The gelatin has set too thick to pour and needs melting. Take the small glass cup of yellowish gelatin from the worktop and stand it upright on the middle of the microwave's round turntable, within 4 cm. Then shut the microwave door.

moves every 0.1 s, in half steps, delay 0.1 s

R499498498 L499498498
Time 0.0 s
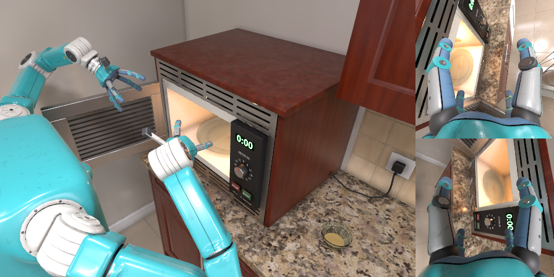C536 R482619403503552586599484506126t500427623i572500623m500572623r428500623e506643315 L434609470574562475484481403126t500573623i573500623m500427623r427500623e334600516

E490497
E465488
E432477
E400466
E381459
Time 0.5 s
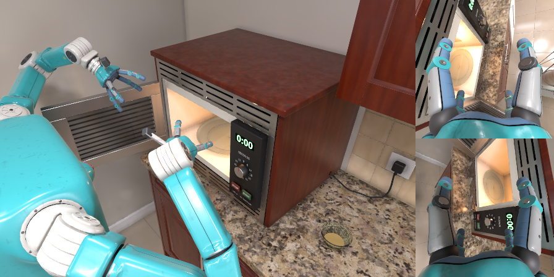C536 R482619403503552586599484506126t500427623i572500623m500572623r428500623e506643315 L434609470574562475484481403126t500573623i573500623m500427623r427500623e335600516

E378458
E394464
E425475
hold
hold
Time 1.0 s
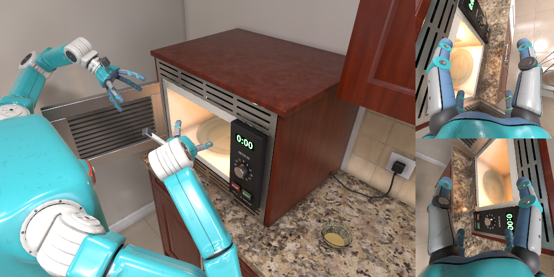C536 R482619403503552586599484506126t500427623i572500623m500572623r428500623e506643314 L434609470574562475484481403126t500573623i573500623m500427623r427500623e335600516

hold
hold
hold
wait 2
R512492499498508504500 L485488515500502500500t500495500i495500500m500505500r505500500
R528486499497516510500 L471480528500506500500
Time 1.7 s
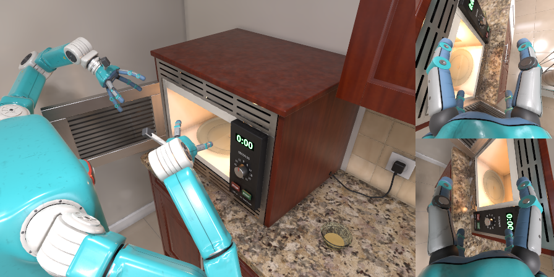C536 R482619403504552585599484505126t500427623i572500623m500572623r428500623e507642315 L434609470574563475483481403126t500573623i573500623m500427623r427500623e333600515

R539482498498522512500 L463478535500508500500t500495500i495500500m500505500r505500500
R546482495497528514500 L461478538500508500500t500496500i496500500m500504500r504500500
R551484493497532514500 L463478539500508500500i496500500m500504500r504500500
R551486493498534512500 L463478539500508500500t500497500i496500500m500504500r504500500
R550488495501534512500 L463480539498508499500t500497500i496500500m500504500r504500500
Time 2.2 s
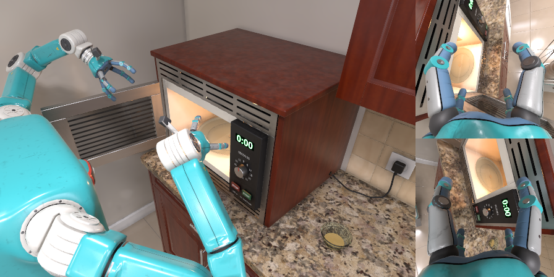C536 R495615402517555581598497481126t500427623i572500623m500572623r428500623e508636313 L424604481572562470477481405116t500565623i564500623m500436623r436500623e321600512

R549490492501536512500 L462480541498508499500t500497500i496500500m500504500r504500500
R548492491503536511500 L460480540501508498500t500497500i496500500m500504500r504500500
R546496491505536507500 L461482538501508498500t500497500i496500500m500504500r504500500
R547498489506536506500 L461484538498508499500t500497500i496500500m500504500r504500500
R547500489507536504500 L460484540498508499500t500497500i496500500m500504500r504500500e470484479
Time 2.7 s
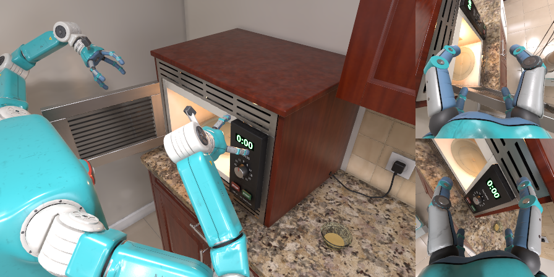C536 R509613400538556574586507450126t500427623i572500623m500572623r428500623e508633312 L414599492570561464469480407105t500560623i558500623m500442623r442500623e311599508

R549506490509536505500 L459486539501508498500t500497500i496500500m500504500r504500500e470486479
R548508487512534504500 L459488539501508498500t500497500i496500500m500504500r504500500e474488481
R550510486513534500500 L459490539499510497500t500497500i496500500m500504500r504500500
R553512485514534499500 L459490539500510496500t500497500i496500500m500504500r504500500
R556518485516534500500 L457496538500508496500t500496500i496500500m500504500r504500500
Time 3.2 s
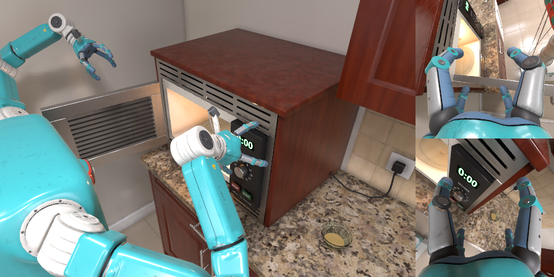C536 R524616397560550563565516426126t500427623i572500623m500572623r428500623e507636310 L402596503569559457461481410095t500555623i553500623m500447623r447500623e304595502

R561520483519532499500 L455498537499508497500t500496500i496500500m500504500r504500500
R566522479522528496500 L456502535499510497500t500496500i495500500m500505500r505500500
R571526477523526494500e475564491 L457506534500510496500t500497500i495500500m500505500r505500500
R579530479528522495500e467586503 L455510533501510494500t500497500i495500500m500505500r505500500
R586532478532518495500e458598516 L454514530503510495500t500497500i495500500m500505500r505500500
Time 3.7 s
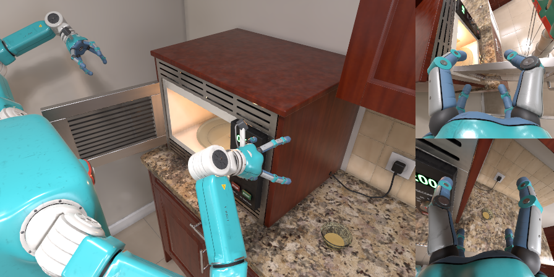C536 R543622391576537553543532416126t500427623i572500623m500572623r428500623e501652308 L390597513567556452453482414083t500550623i547500623m500453623r453500623e300589497

R591534478532512495500e456584510 L460516519502510496500t500497500i495500500m500505500r505500500
R594534480533504497500 L468516510502510496500t500496500i495500500m500505500r505500500
R595534483534496500500 L480510503t500496500i495500500m500505500r505500500
R594532485533492502500 Lt500496500i495500500m500505500r505500500
R582526487529490502500 Lt500495500i495500500m500505500r505500500
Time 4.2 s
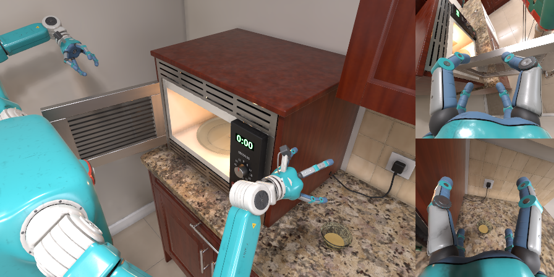C536 R569632386579519558539557428126t500427623i572500623m500572623r428500623e492667309 L382601517565555448446486417071t500545623i540500623m500460623r460500623e298586493

R569520489523488503500 Lt500495500i495500500m500505500r505500500
R552512492519490503500 Lt500495500i495500500m500505500r505500500
R538506493514492503500e509482491 Lt500495500i495500500m500506500r505500500
R520504497508496502500e506488494 Lt500495500i494500500m500506500r506500500
Lt500494500i494500500m500506500r506500500
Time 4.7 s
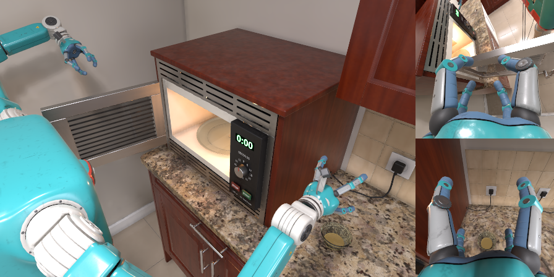C536 R585637384573509567543570443126t500427623i572500623m500572623r428500623e494663308 L382601517565555448446485417056t500537623i533500623m500467623r467500623e298586493

R498498499 Lt500494500i494500500m500506500r506500500
Lt500494500i494500500m500506500r506500500
Lt500494500i494500500m500506500r506500500
Lt500494500i494500500m500506500r506500500
R498496499 L498496499t500494500i494500500m500506500r506500500
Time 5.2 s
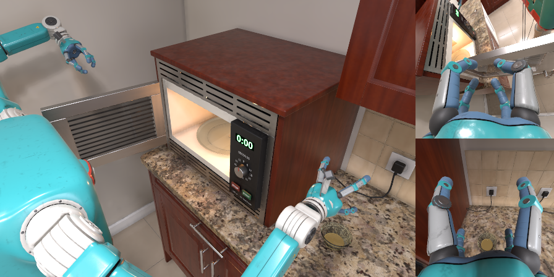C536 R585637384573509567543570443126t500427623i572500623m500572623r428500623e494663308 L382601517565555448446485417039t500528623i524500623m500476623r476500623e298586493

R496494498 Lt500494500i494500500m500506500r506500500
Lt500494500i494500500m500506500r506500500
Lt500494500i494500500m500506500r506500500
Lt500494500i494500500m500506500r506500500
Lt500494499i494500499m500506499r506500499
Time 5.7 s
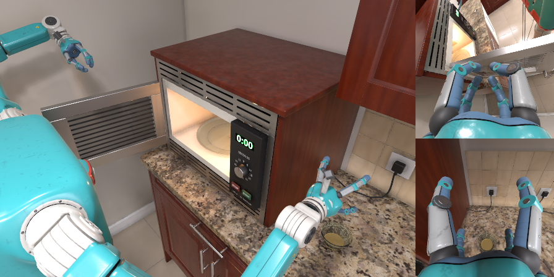C536 R585636383573509567543570443126t500427623i572500623m500572623r428500623e494663308 L382601517565555448446485417021t500519624i516500624m500484624r484500624e298586493

Lt500494499i494500499m500506499r506500499
Lt500495500i494500500m500505500r506500500
Lt500496500i496500500m500504500r504500500
Lt500496500
Lt500497498i495500497m500505497r505500497
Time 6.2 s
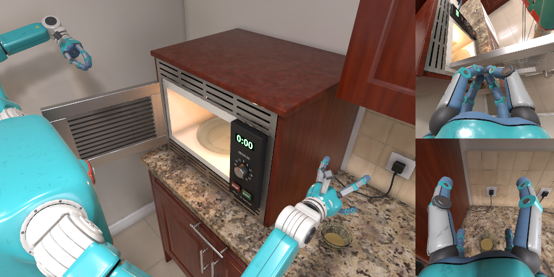C536 R585636384573509567543570443126t500427623i572500623m500572623r428500623e494663308 L382601517565555448446485417007t500511623i509500623m500491624r491500623e298586493

R500502500e499510506 L498502499t500498500i499500500m500501500r501500500e499508502
R500510500e496528516 L498512499t500497499i494500497m500506497r506500497e499520502
R500522500e495542522 L498522499t500493496i488500493m500513493r512500493e499528502
R498530499e493550521 L498532499t500499500i501500500m500501500r499500500e499536502
R498540499e494556520 L499540497t500500501i501500501m500499501r499500501e500538500
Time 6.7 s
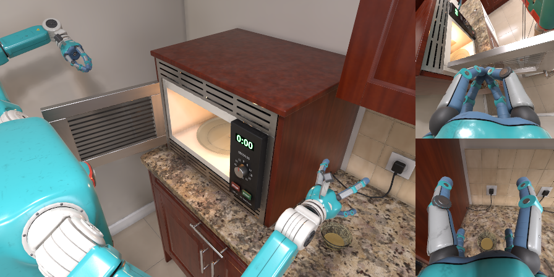C536 R585641384573509567543570443126t500427623i572500623m500572623r428500623e493672312 L382605517565555448446485417001t500508622i506500622m500493623r494500622e298591494

R498548499e491560520 L501548498i501500501m500499500e501540498
R500546500e493556517 L500548500e501540498
R500538500e497550514 L498540499e500540500
R500536500e498548512 L498536499e500540500
R498538499e497548510 L498536499e502540501
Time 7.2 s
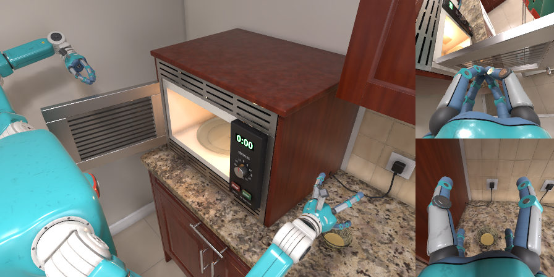C536 R585654384573509567543570443126t500427623i572500623m500572623r428500623e492686316 L382618517565555448446485417005t500509624i509500624m500491623r492500624e298603493

R498540499e497548510 L498540499e500540500
R498536499e497546510 L498538499e500538500
R500532500e500544509 L498534499e502536501
R500536500e500546509 L498536499e503538499
R498540499e497548510 L500540500e502540501
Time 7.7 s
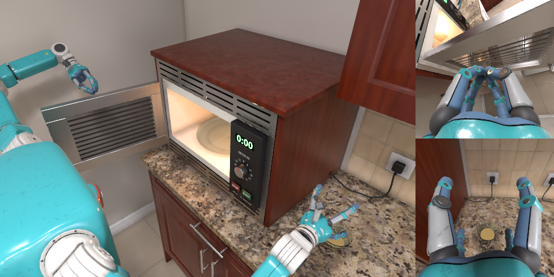C536 R585665384573509567543570443126t500427623i572500623m500572623r428500623e491699319 L382629517565555448446485417005t500509624i509500624m500491623r492500624e298613493

R498540499e497548510 L500540500e502538501
R500538500e499548511 L499538497e501538498
R500540500e499548511 L499540497e501540498
R498538499e499548511 L498538499e502540501
R498536499e499546511 L498536499e502540501
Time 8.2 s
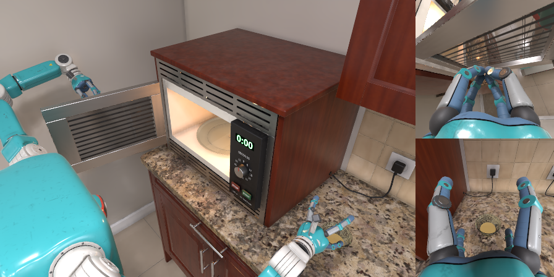C536 R585677384573509567543570443126t500427623i572500623m500572623r428500623e491712322 L382641517565555448446485417005t500509624i509500624m500491623r492500624e298624493

R498536499e499546511 L498538499e503538499
R499536497e498546512 L498538499e503536499
R501536498e500546513 L498536499e503536499
R500528500e501544514 L498528499e503538499
R498516499e503536515 L498518499e502534501
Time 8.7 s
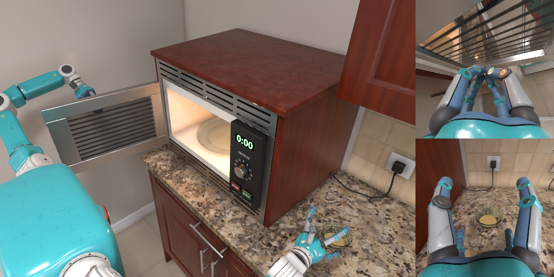C536 R585687384573509567543570443126t500427623i572500623m500572623r428500623e491725325 L382651517565555448446485417005t500509624i509500624m500491623r492500624e298635492

R498506499e501520514 L498508499e502520501
Re497508510
hold
hold
hold
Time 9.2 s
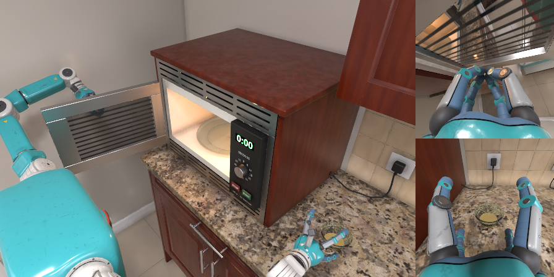C536 R585689384573509567543570443126t500427623i572500623m500572623r428500623e491727327 L382653517565555448446485417005t500509624i509500624m500491623r492500624e299637493

R502500501
R513508505
R527518510t500501500i499500500m500499500r501500500
R537526515501500498500t500505501i493500502m500493502r507500502
R542530520t500502500i499500500m500499500r501500500
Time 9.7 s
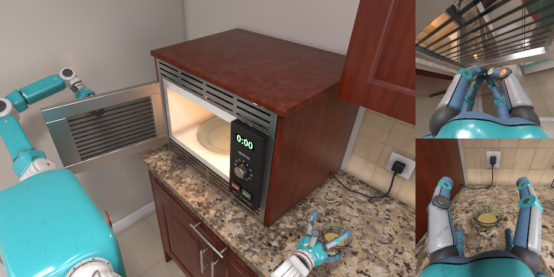C536 R590693386573509567543570444126t500429624i571500624m500571624r429500624e493726329 L382653517565555448446485417005t500509624i509500624m500491623r492500624e299637493

R540526526t500503501i495500502m500495502r505500502
R538522527t500499499i501500499m500501499r499500499
R533518527t500503501i495500501m500495501r505500501
R526514523t500500499i501500498m500501498r499500498
R520508518i502500499m500502499r498500499
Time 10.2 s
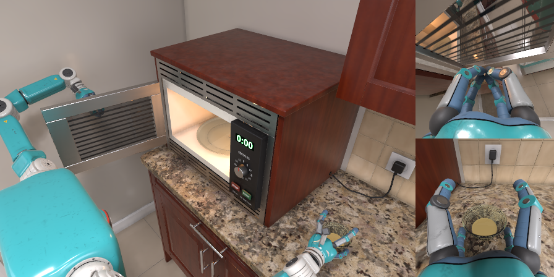C536 R600699393573508568544570444121t500432624i566500624m500566624r434500624e497721336 L382653517565555448446485417005t500509624i509500624m500491623r492500624e299637493

R514504512
R507500508t500499500
hold
R498498499
Rt500505500i496500500m500496500r504500500
Rt500512500i488500500m500488500r512500500
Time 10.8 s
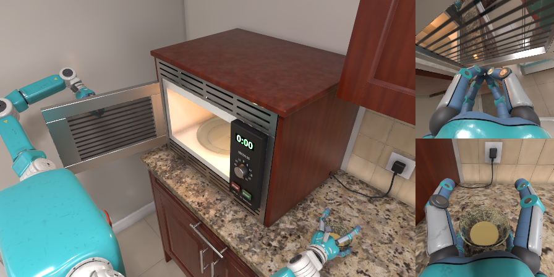C536 R602700395573508567544570444124t500432623i569500623m500569623r431500623e498719338 L382653517565555448446485417005t500509624i509500624m500491623r492500624e299637493

Rt500511500
Rt500507500i494500500m500494500r506500500
Rt500497501i499500501m500497501r503500501
Rt500500502i495500502m500491503r509500503
Rt500503502i490500502m500487503r513500503
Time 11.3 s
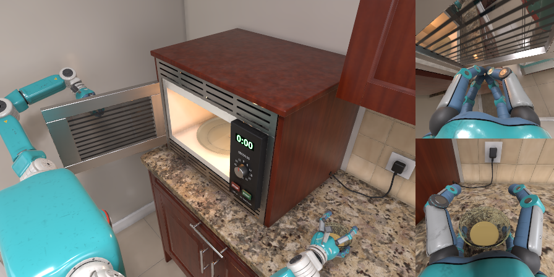C536 R602700395573508567543571444109t500440625i558500624m500562624r438500624e498719338 L382653517565555448446485417005t500509624i509500624m500491623r492500624e299637493

Rm500487502r513500502
hold
hold
hold
hold
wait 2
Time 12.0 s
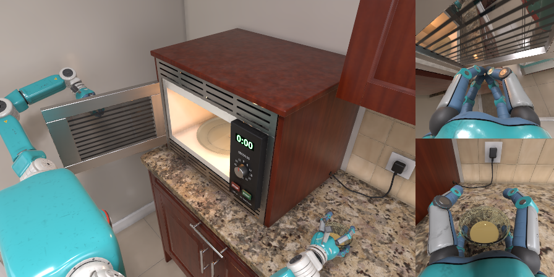C536 R602700395573508567543571444103t500444626i549500626m500560624r439500624e498719338 L382653517565555448446485417005t500509624i509500624m500491623r492500624e299637493

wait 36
R498494499
R500488500
R500480500
R498474499
R496470495
R493468492
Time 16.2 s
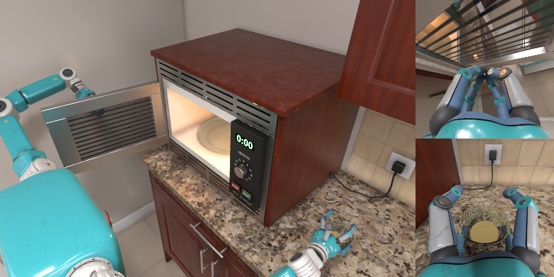C536 R602697395573508567544570444103t500444626i549500626m500560624r439500624e499718338 L382653517565555448446485417005t500509624i509500624m500491623r492500624e299637493

R490472490
R492482494
hold
hold
hold
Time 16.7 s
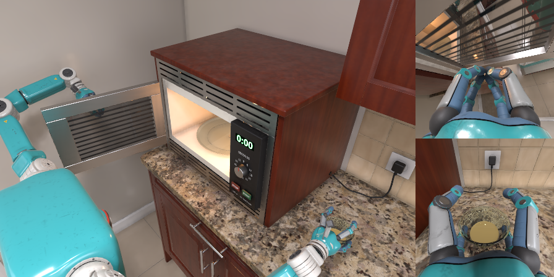C536 R601692394573508567544571444103t500444626i549500626m500560624r439500624e499718337 L382653517565555448446485417005t500509624i509500624m500491623r492500624e299637493

hold
hold
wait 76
R481492497501496498500
R462486495504490497500
R447484492504486497500
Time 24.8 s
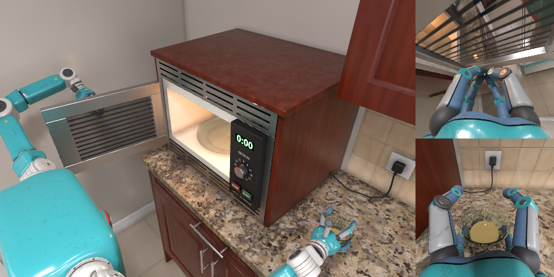C536 R599692394572508569545570445102t500444626i549500626m500560624r439500624e498720335 L382653517565555448446485417005t500509624i509500624m500491623r492500624e299637493

R438482492504484497500
R429480489504482497500
R419478491503480499500e477524458
R410476490503478499500
R404472492500476500500
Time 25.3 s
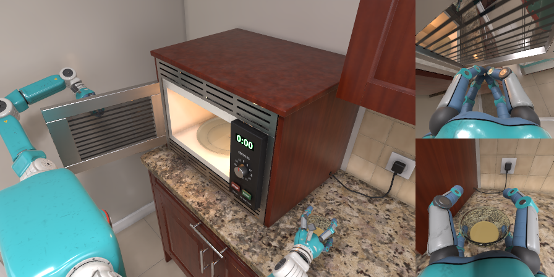C536 R579687392560504580555571456102t500444626i549500626m500560624r439500624e491727325 L382653517565555448446485417005t500509624i509500624m500491623r492500624e299637493

R402470493500474500500
R400468492500474500500
R400470496500476500500
R401468499500478500500
R401466504502478501500
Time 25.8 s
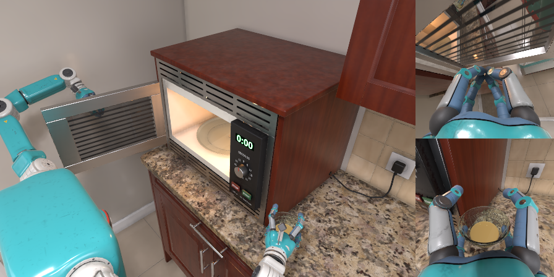C536 R551680391540504592564571469102t500444626i549500626m500560624r439500624e486730316 L382653517565555448446485417005t500509624i509500624m500491623r492500624e299637493

R401466506502478501500
R402466513500478500500
R404466519500480500500
R403466528500480500500
R408466537500482500500
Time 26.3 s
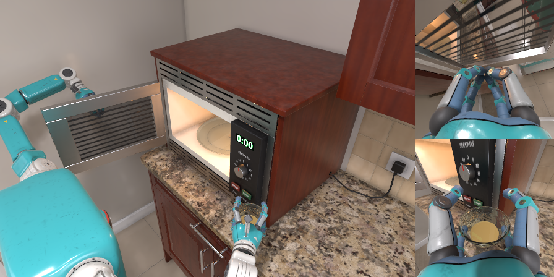C536 R524671395522504598568571482102t500444626i549500626m500560624r439500624e486730315 L382653517565555448446485417005t500509624i509500624m500491623r492500624e299637493

R415468550501484498500
R421472560501486498500
R427474570500490500500
R432478577500494500500
R440484583
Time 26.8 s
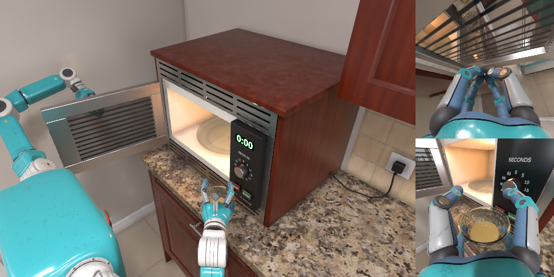C536 R502664411510504599570571490102t500444626i549500626m500560624r439500624e492726328 L382653517565555448446485417005t500509624i509500624m500491623r492500624e299637493

R447488590500502500500
R458490595500508500500
R468494598501514498500
R482496602501518498500e469498604
R493496603503520499500e450504611
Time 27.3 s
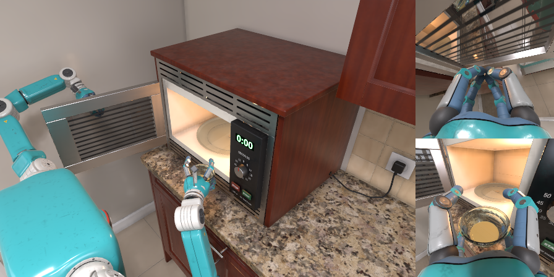C536 R491663437516504599569570485102t500444626i549500626m500560624r439500624e490724355 L382653517565555448446485417005t500509624i509500624m500491623r492500624e299637493

R502496603500520500500e449498600
R512498601500520500500e446492589
R519498601501518498500e446488580
R524500599501516498500
R532502597500512500500
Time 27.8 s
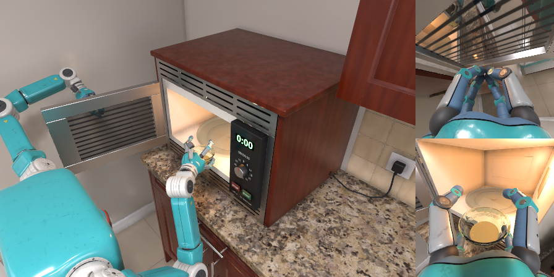C536 R494663466533504594566571474102t500444626i549500626m500560624r439500624e477721379 L382653517565555448446485417005t500509624i509500624m500491623r492500624e299637493

R536504594500508500500
R540504587500506500500e498460538
R544504583e493460539
R546504579e485460540
R544506574
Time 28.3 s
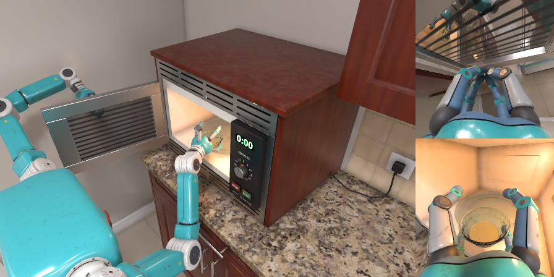C536 R504665491539505592564571470102t500444626i549500626m500560624r439500624e474710391 L382653517565555448446485417005t500509624i509500624m500491623r492500624e299637493

R546506567501498498500
R547508561501496498500
R546506554502496501500
R543506548502496501500
R537506540
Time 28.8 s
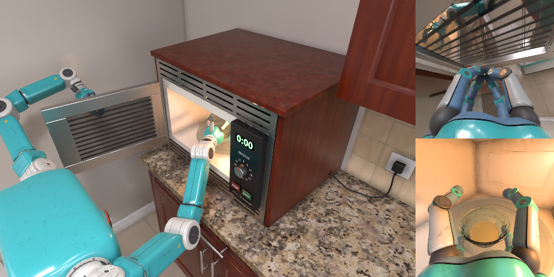C536 R515667510536504593565571472102t500444626i549500626m500560624r439500624e476694398 L382653517565555448446485417005t500509624i509500624m500491623r492500624e299637493

R533504536
R525502529499500502500
R519500519
R514498508
hold
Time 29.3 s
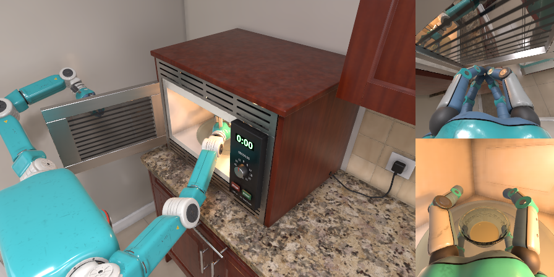C536 R522669518535504594565571473102t500444626i549500626m500560624r439500624e475677402 L382653517565555448446485417005t500509624i509500624m500491623r492500624e299637493

hold
hold
hold
hold
hold
R497496496
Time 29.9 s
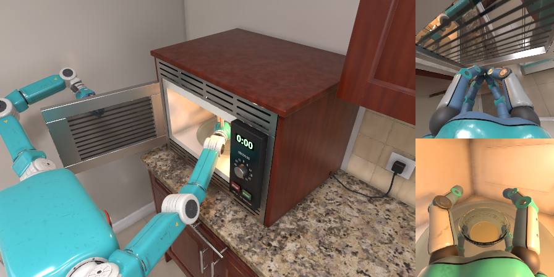C536 R522669518535504594565571473102t500444626i549500626m500560624r439500624e475677402 L382653517565555448446485417005t500509624i509500624m500491623r492500624e299637493

R497496496501500498500
hold
R498496499
hold
hold
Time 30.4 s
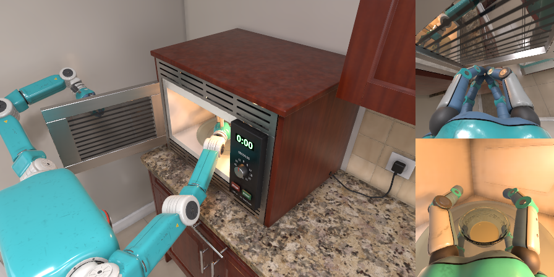C536 R522669518535504594565571473102t500444626i549500626m500560624r439500624e475678402 L382653517565555448446485417005t500509624i509500624m500491623r492500624e299637493

hold
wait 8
R498500499
R498504499
R498506499
R499506497
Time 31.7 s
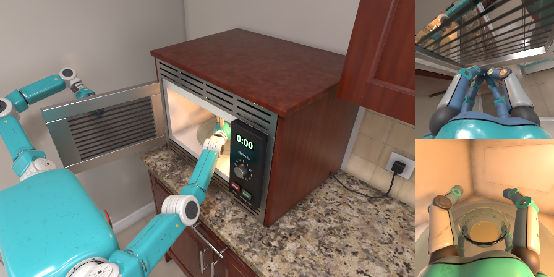C536 R522670518535504594565571473102t500444626i549500626m500560624r439500624e475679402 L382653517565555448446485417005t500509624i509500624m500491623r492500624e299637493

R499508497
R498506499
R498506499
R498506499
R498496499
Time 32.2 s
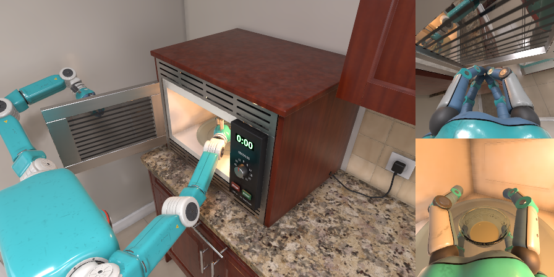C536 R522672518535504594565571473102t500444626i549500626m500560624r440500624e475680402 L382653517565555448446485417005t500509624i509500624m500491623r492500624e299637493

hold
hold
hold
hold
hold
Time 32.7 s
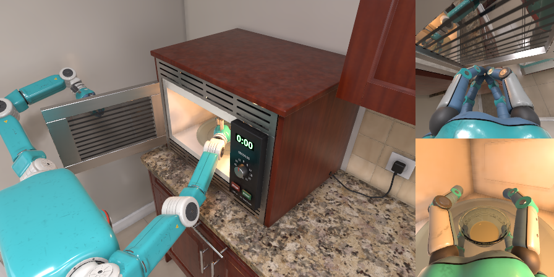C536 R522672518535504594565571473102t500444626i549500626m500560624r440500624e475680402 L382653517565555448446485417005t500509624i509500624m500491623r492500624e299637493

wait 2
R499496497
Rt500496500i506500501m500496502r504500502
Rt500488499i517500500m500506501r494500501
Rt500484498i522500498m500512499r488500499
Ri517500497m500512498r488500498
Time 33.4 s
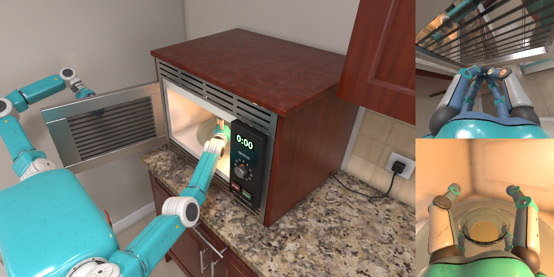C536 R522672518535504594565571473119t500434625i564500626m500566625r434500625e475680402 L382653517565555448446485417005t500509624i509500624m500491623r492500624e299637493

Rt500494498i509500497m500507498
Rt500498499r497500499
hold
hold
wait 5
R494486490498498499500
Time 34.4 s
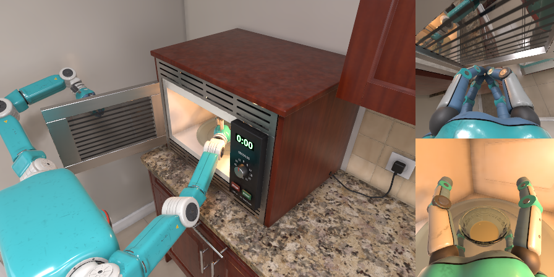C536 R522672518535504594565571473126t500427623i572500623m500573623r427500623e475680402 L382653517565555448446485417005t500509624i509500624m500491623r492500624e299637493

R489478478496498498500
R486472463
R480470453496500498500
R473472440
R468476428498502499500
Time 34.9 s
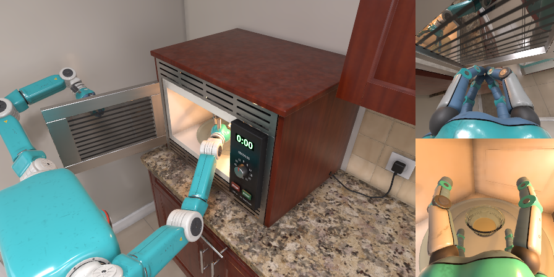C536 R518666507534507594567569471126t500427623i572500623m500573623r427500623e478695396 L382653517565555448446485417005t500509624i509500624m500491623r492500624e299637493

R459480419e503568465
R450482415497502501500e502562462 L499498497
R446488410495498502500e502556462 L500500484496506498500
R447494408493494501500e504550463 L503500470494512499500
R449498409492490502500e509542462 L507502456492516498500
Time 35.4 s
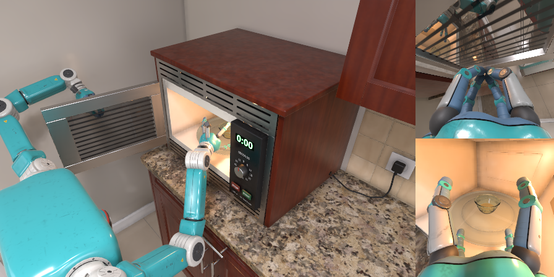C536 R506664483534511593566568468126t500427623i572500623m500573623r427500623e479712386 L382654514563553443442484420005t500509624i509500624m500491623r492500624e299637493

R452500408491486504500 L511506449492516498500
R452502407489482503500 L513506450494514499500
R457506407489480503500 L515502456496512498500
R461508404491480504500 L515500458498510499500
R466508402488480505500e523518453 L516498461500506500500
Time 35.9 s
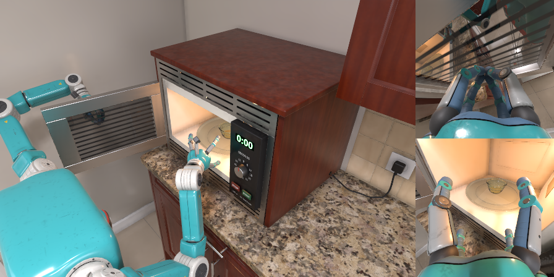C536 R494666458519520596569567472126t500427623i572500623m500573623r427500623e482720375 L386655501556549433432481429005t500509624i509500624m500491623r492500624e299638493

R473508402489478503500e527512449 L521498457502504501500
R483510400489478503500 L526498451502504501500
R493510399487480502500 L536498442504504500500
R499508400488480501500 L544498435506502501500
R506508404488482501500 L553498431509500500500
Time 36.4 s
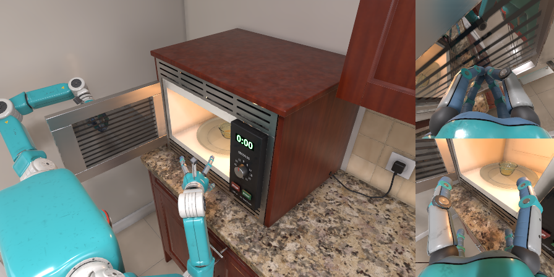C536 R489670430501531595572566478126t500427623i572500623m500573623r427500623e489723360 L395655487553552433430482431004t500509624i508500623m500491623r492500624e300640496

R511508408489484499500e538494421 L560496430511496497500
R512508418489486499500e540488408 L567498434512492495500
R509506428489488499500e534486411 L571498438514490491500
R508504443491490500500e521488432 L578498444513486489500
R506502455496492500500e511492445 L582498449513484489500
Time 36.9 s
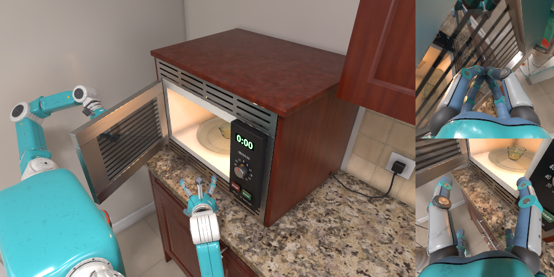C536 R491673409490540591575563481126t500427623i572500623m500573623r427500623e497721339 L414655470561556444435495424004t500509624i508500623m500491623r492500624e315651510

R503500474497496501500e506496467 L587496456515482490500
R501498489 L591496462515480490500
L593498470516480488500
L594498478516478486500
L594496485516476486500
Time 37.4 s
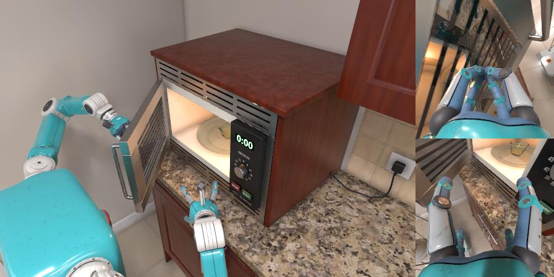C536 R492673406488541591575563481126t500427623i572500623m500573623r427500623e498720335 L440655460575556464449513415004t500509624i508500624m500491623r492500624e343649517

L592496493516476488500
L586498501516476488500
L583498506514476487500
L577498509514478487500
L570498513513478489500e561492483
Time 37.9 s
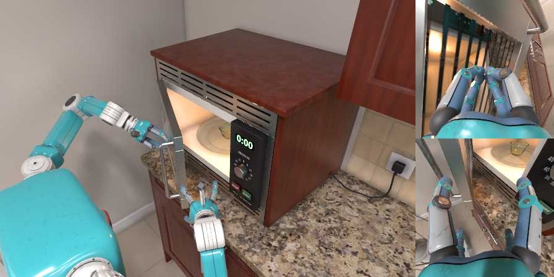C536 R492673406488541591575563481126t500427623i572500623m500573623r427500623e498720335 L464655460586550488470530409004t500509624i508500624m500491623r492500624e366645514

L562496515511480488500e552494483
R498498499 L558496515510482490500
L551498516509484491500
L545498517509486491500
L537498515508488493500
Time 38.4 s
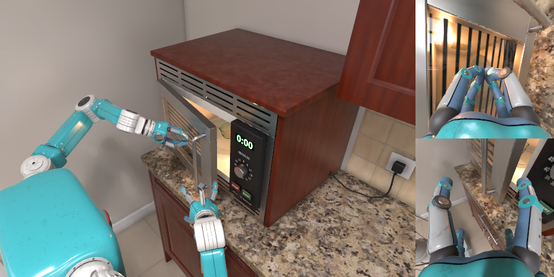C536 R492673406488541591575563481126t500427623i572500623m500573623r427500623e498720335 L480655465590543507488540409004t500509624i508500624m500491623r492500624e379645510

L530498512506488494500
L523496508505492496500
L517496507505494496500
L507498504
hold
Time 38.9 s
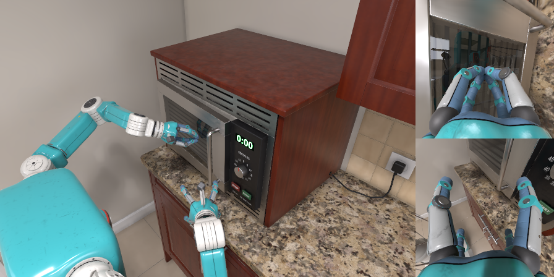C536 R492673406488541591575563481126t500427623i572500623m500573623r427500623e498720335 L486655468591538515496544410004t500509624i508500624m500491623r492500624e384646507

hold
L498496499
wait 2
R500498500
L498494499
hold
R498498499
L498498499
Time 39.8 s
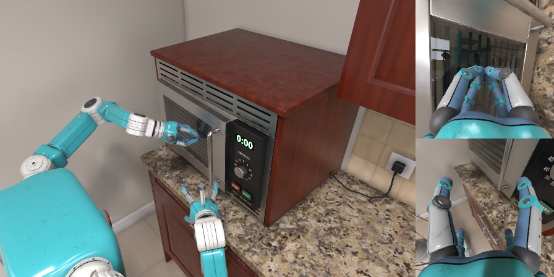C536 R492673406488541591575563481126t500427623i572500623m500573623r427500623e498720335 L486655468591538515496544410004t500509624i508500624m500491623r492500624e384646507

hold
L500498500
L503498504
L504498505
L506498506
L507496504
L509496505
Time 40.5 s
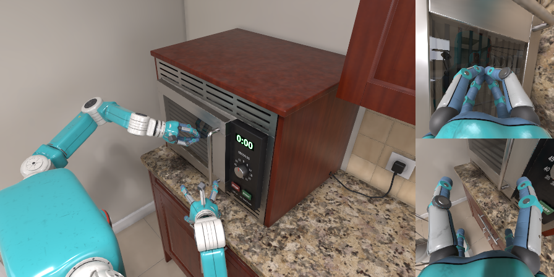C536 R492673406488541591575563481126t500427623i572500623m500573623r427500623e498720335 L487655470591538515496544410003t500509624i508500624m500492622r491500624e384646507

L510498507m500499501
L511498508m500498502
L512498511
L516498513
L517500516m500496503r501500499
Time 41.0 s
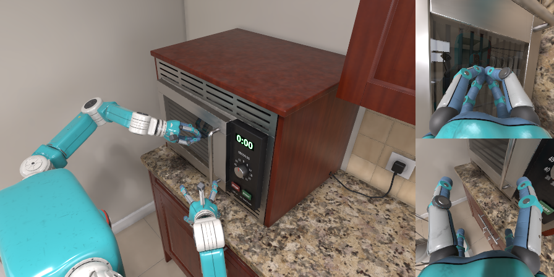C536 R491673406488541591575563481126t500427623i572500623m500573623r427500623e498720335 L488655470591538515496544410001t500509624i508500623m500495622r491500624e385646507

L520500518m500495503
L521500520i501500500m500494503r502500499
L504500502500500500500
L501500503500498500500i502500501m500492504
hold
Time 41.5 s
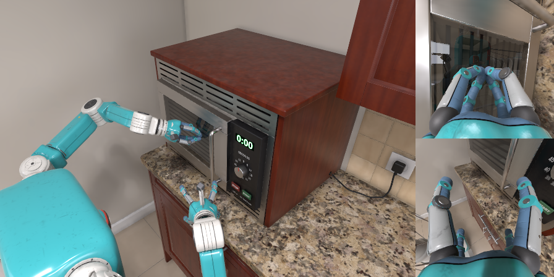C536 R492673406488541591575563481126t500427623i572500623m500573623r427500623e498720335 L489655470591538514495544410001t500509624i509500623m500494622r490500624e385646507

Li499500500m500492504r502500499
L503498504
Lm500491504
hold
L505498507i498500499
L509498509m500490504
L511498513
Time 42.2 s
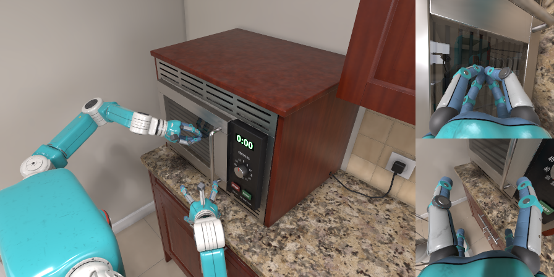C536 R492673406488541591575563481126t500427623i572500623m500573623r427500623e498720335 L489655470591538514496544410001t500509623i509500623m500494622r491500624e385647507

L515498515m500489505
L517498518i498500500m500488505
L520500522
L522500523m500487505
L522500523m500486506
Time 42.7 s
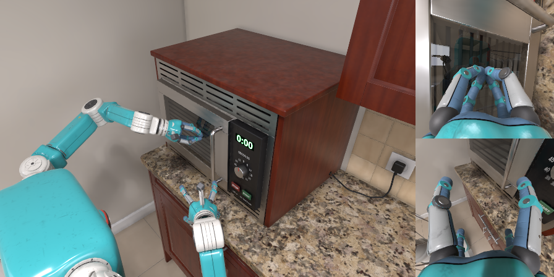C536 R491673405488541591575563482126t500427623i572500623m500573623r427500623e498720335 L490655471591538514495544410000t500509623i508500623m500495622r490500624e385647507

L523500524m500485506
L525500525r503500499
L526500528m500484506
L530500529m500483507
L533500531m500482507r504500499
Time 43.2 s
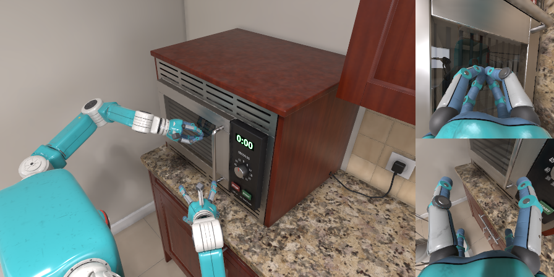C536 R491672405488541591576563482126t500427623i572500623m500573623r427500623e498720335 L490655471591539513495544410000t500509623i508500623m500495622r490500624e386647507

L509504505500500500500m500481507
Li500500501
L510502507499500502500m500481507r503500499
Li500500499m500480507r501500499
hold
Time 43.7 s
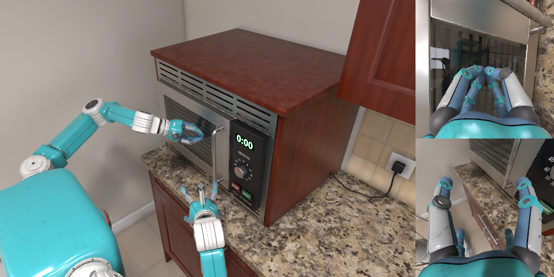C536 R492673406488541591575563482126t500427623i572500623m500573623r427500623e498720335 L491655471591539513494544410001t500509623i510500624m500494622r491500624e385647507

Lm500480507
L503500506500498500500
L488496496505492498500m500479507
L472494485508488498500t500505500i505500500m500473506r495500500
L455492469508488498500t500514500i513500500m500467502r487500500
L446494457508488498500t500522500i521500500m500468496r479500500
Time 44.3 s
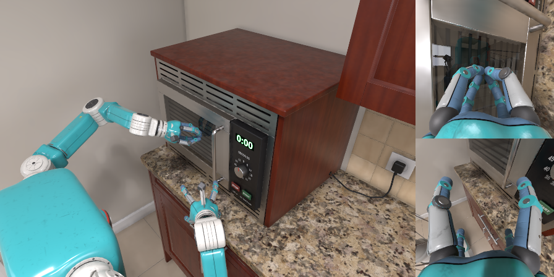C536 R492673406488541591575563481126t500427623i572500623m500573623r427500623e498720335 L487654469591537520500547412022t500511623i511500623m500475628r489500623e385645506

L441494453508490498500t500525500i526500500m500484495r474500500
L440496452506490497500t500527500i528500500m500489496r471500500
L438496451506488497500t500527500i529500500m500487498r471500500
L440496452506488497500t500526499i529500499m500481499r471500499
L444496456506490497500t500524499i529500499m500476499r471500499
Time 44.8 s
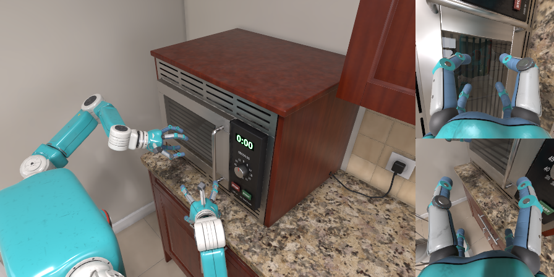C536 R492673406488541591575563481126t500427623i572500623m500573623r427500623e498720335 L470654456589533532511553416089t500550624i548500624m500448624r452500624e388639502

L450498462505492498500t500516500
L458498468505494498500t500508500
L469496474504494500500t500505500i503500500m500497500
L482496486
hold
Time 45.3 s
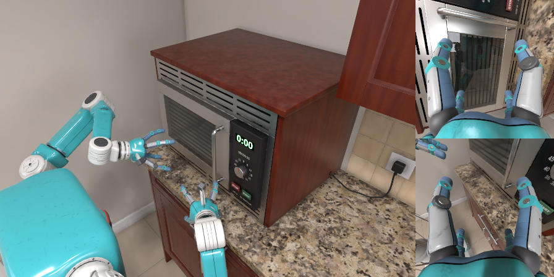C536 R492673406488541591575563481126t500427623i572500623m500573623r427500623e498720335 L459653447587530539517556419126t500572624i573500623m500427623r427500623e392634496

hold
L500498500
hold
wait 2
L499500497
hold
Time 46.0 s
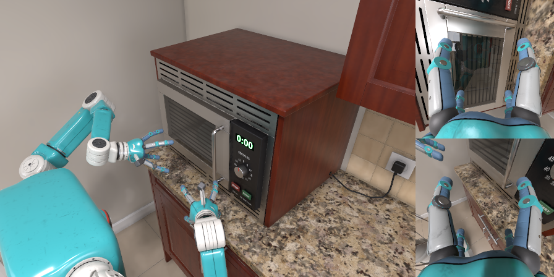C536 R492673406488541591575563481126t500427623i572500623m500573623r427500623e498720335 L459653447587530539517556419126t500573623i573500623m500427623r427500623e393634496

hold
hold
hold
hold
hold
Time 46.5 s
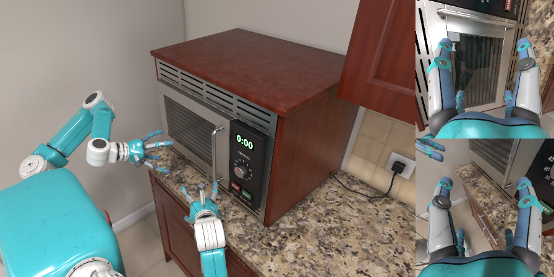C536 R492673406488541591575563481126t500427623i572500623m500573623r427500623e498720335 L459654447587530539517556419126t500573623i573500623m500427623r427500623e393634496

hold
hold
hold
hold
hold
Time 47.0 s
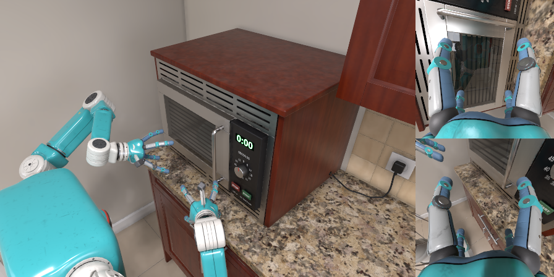C536 R492673406488541591575563481126t500427623i572500623m500573623r427500623e498720335 L459654447587530539517556419126t500573623i573500623m500427623r427500623e393634496

done
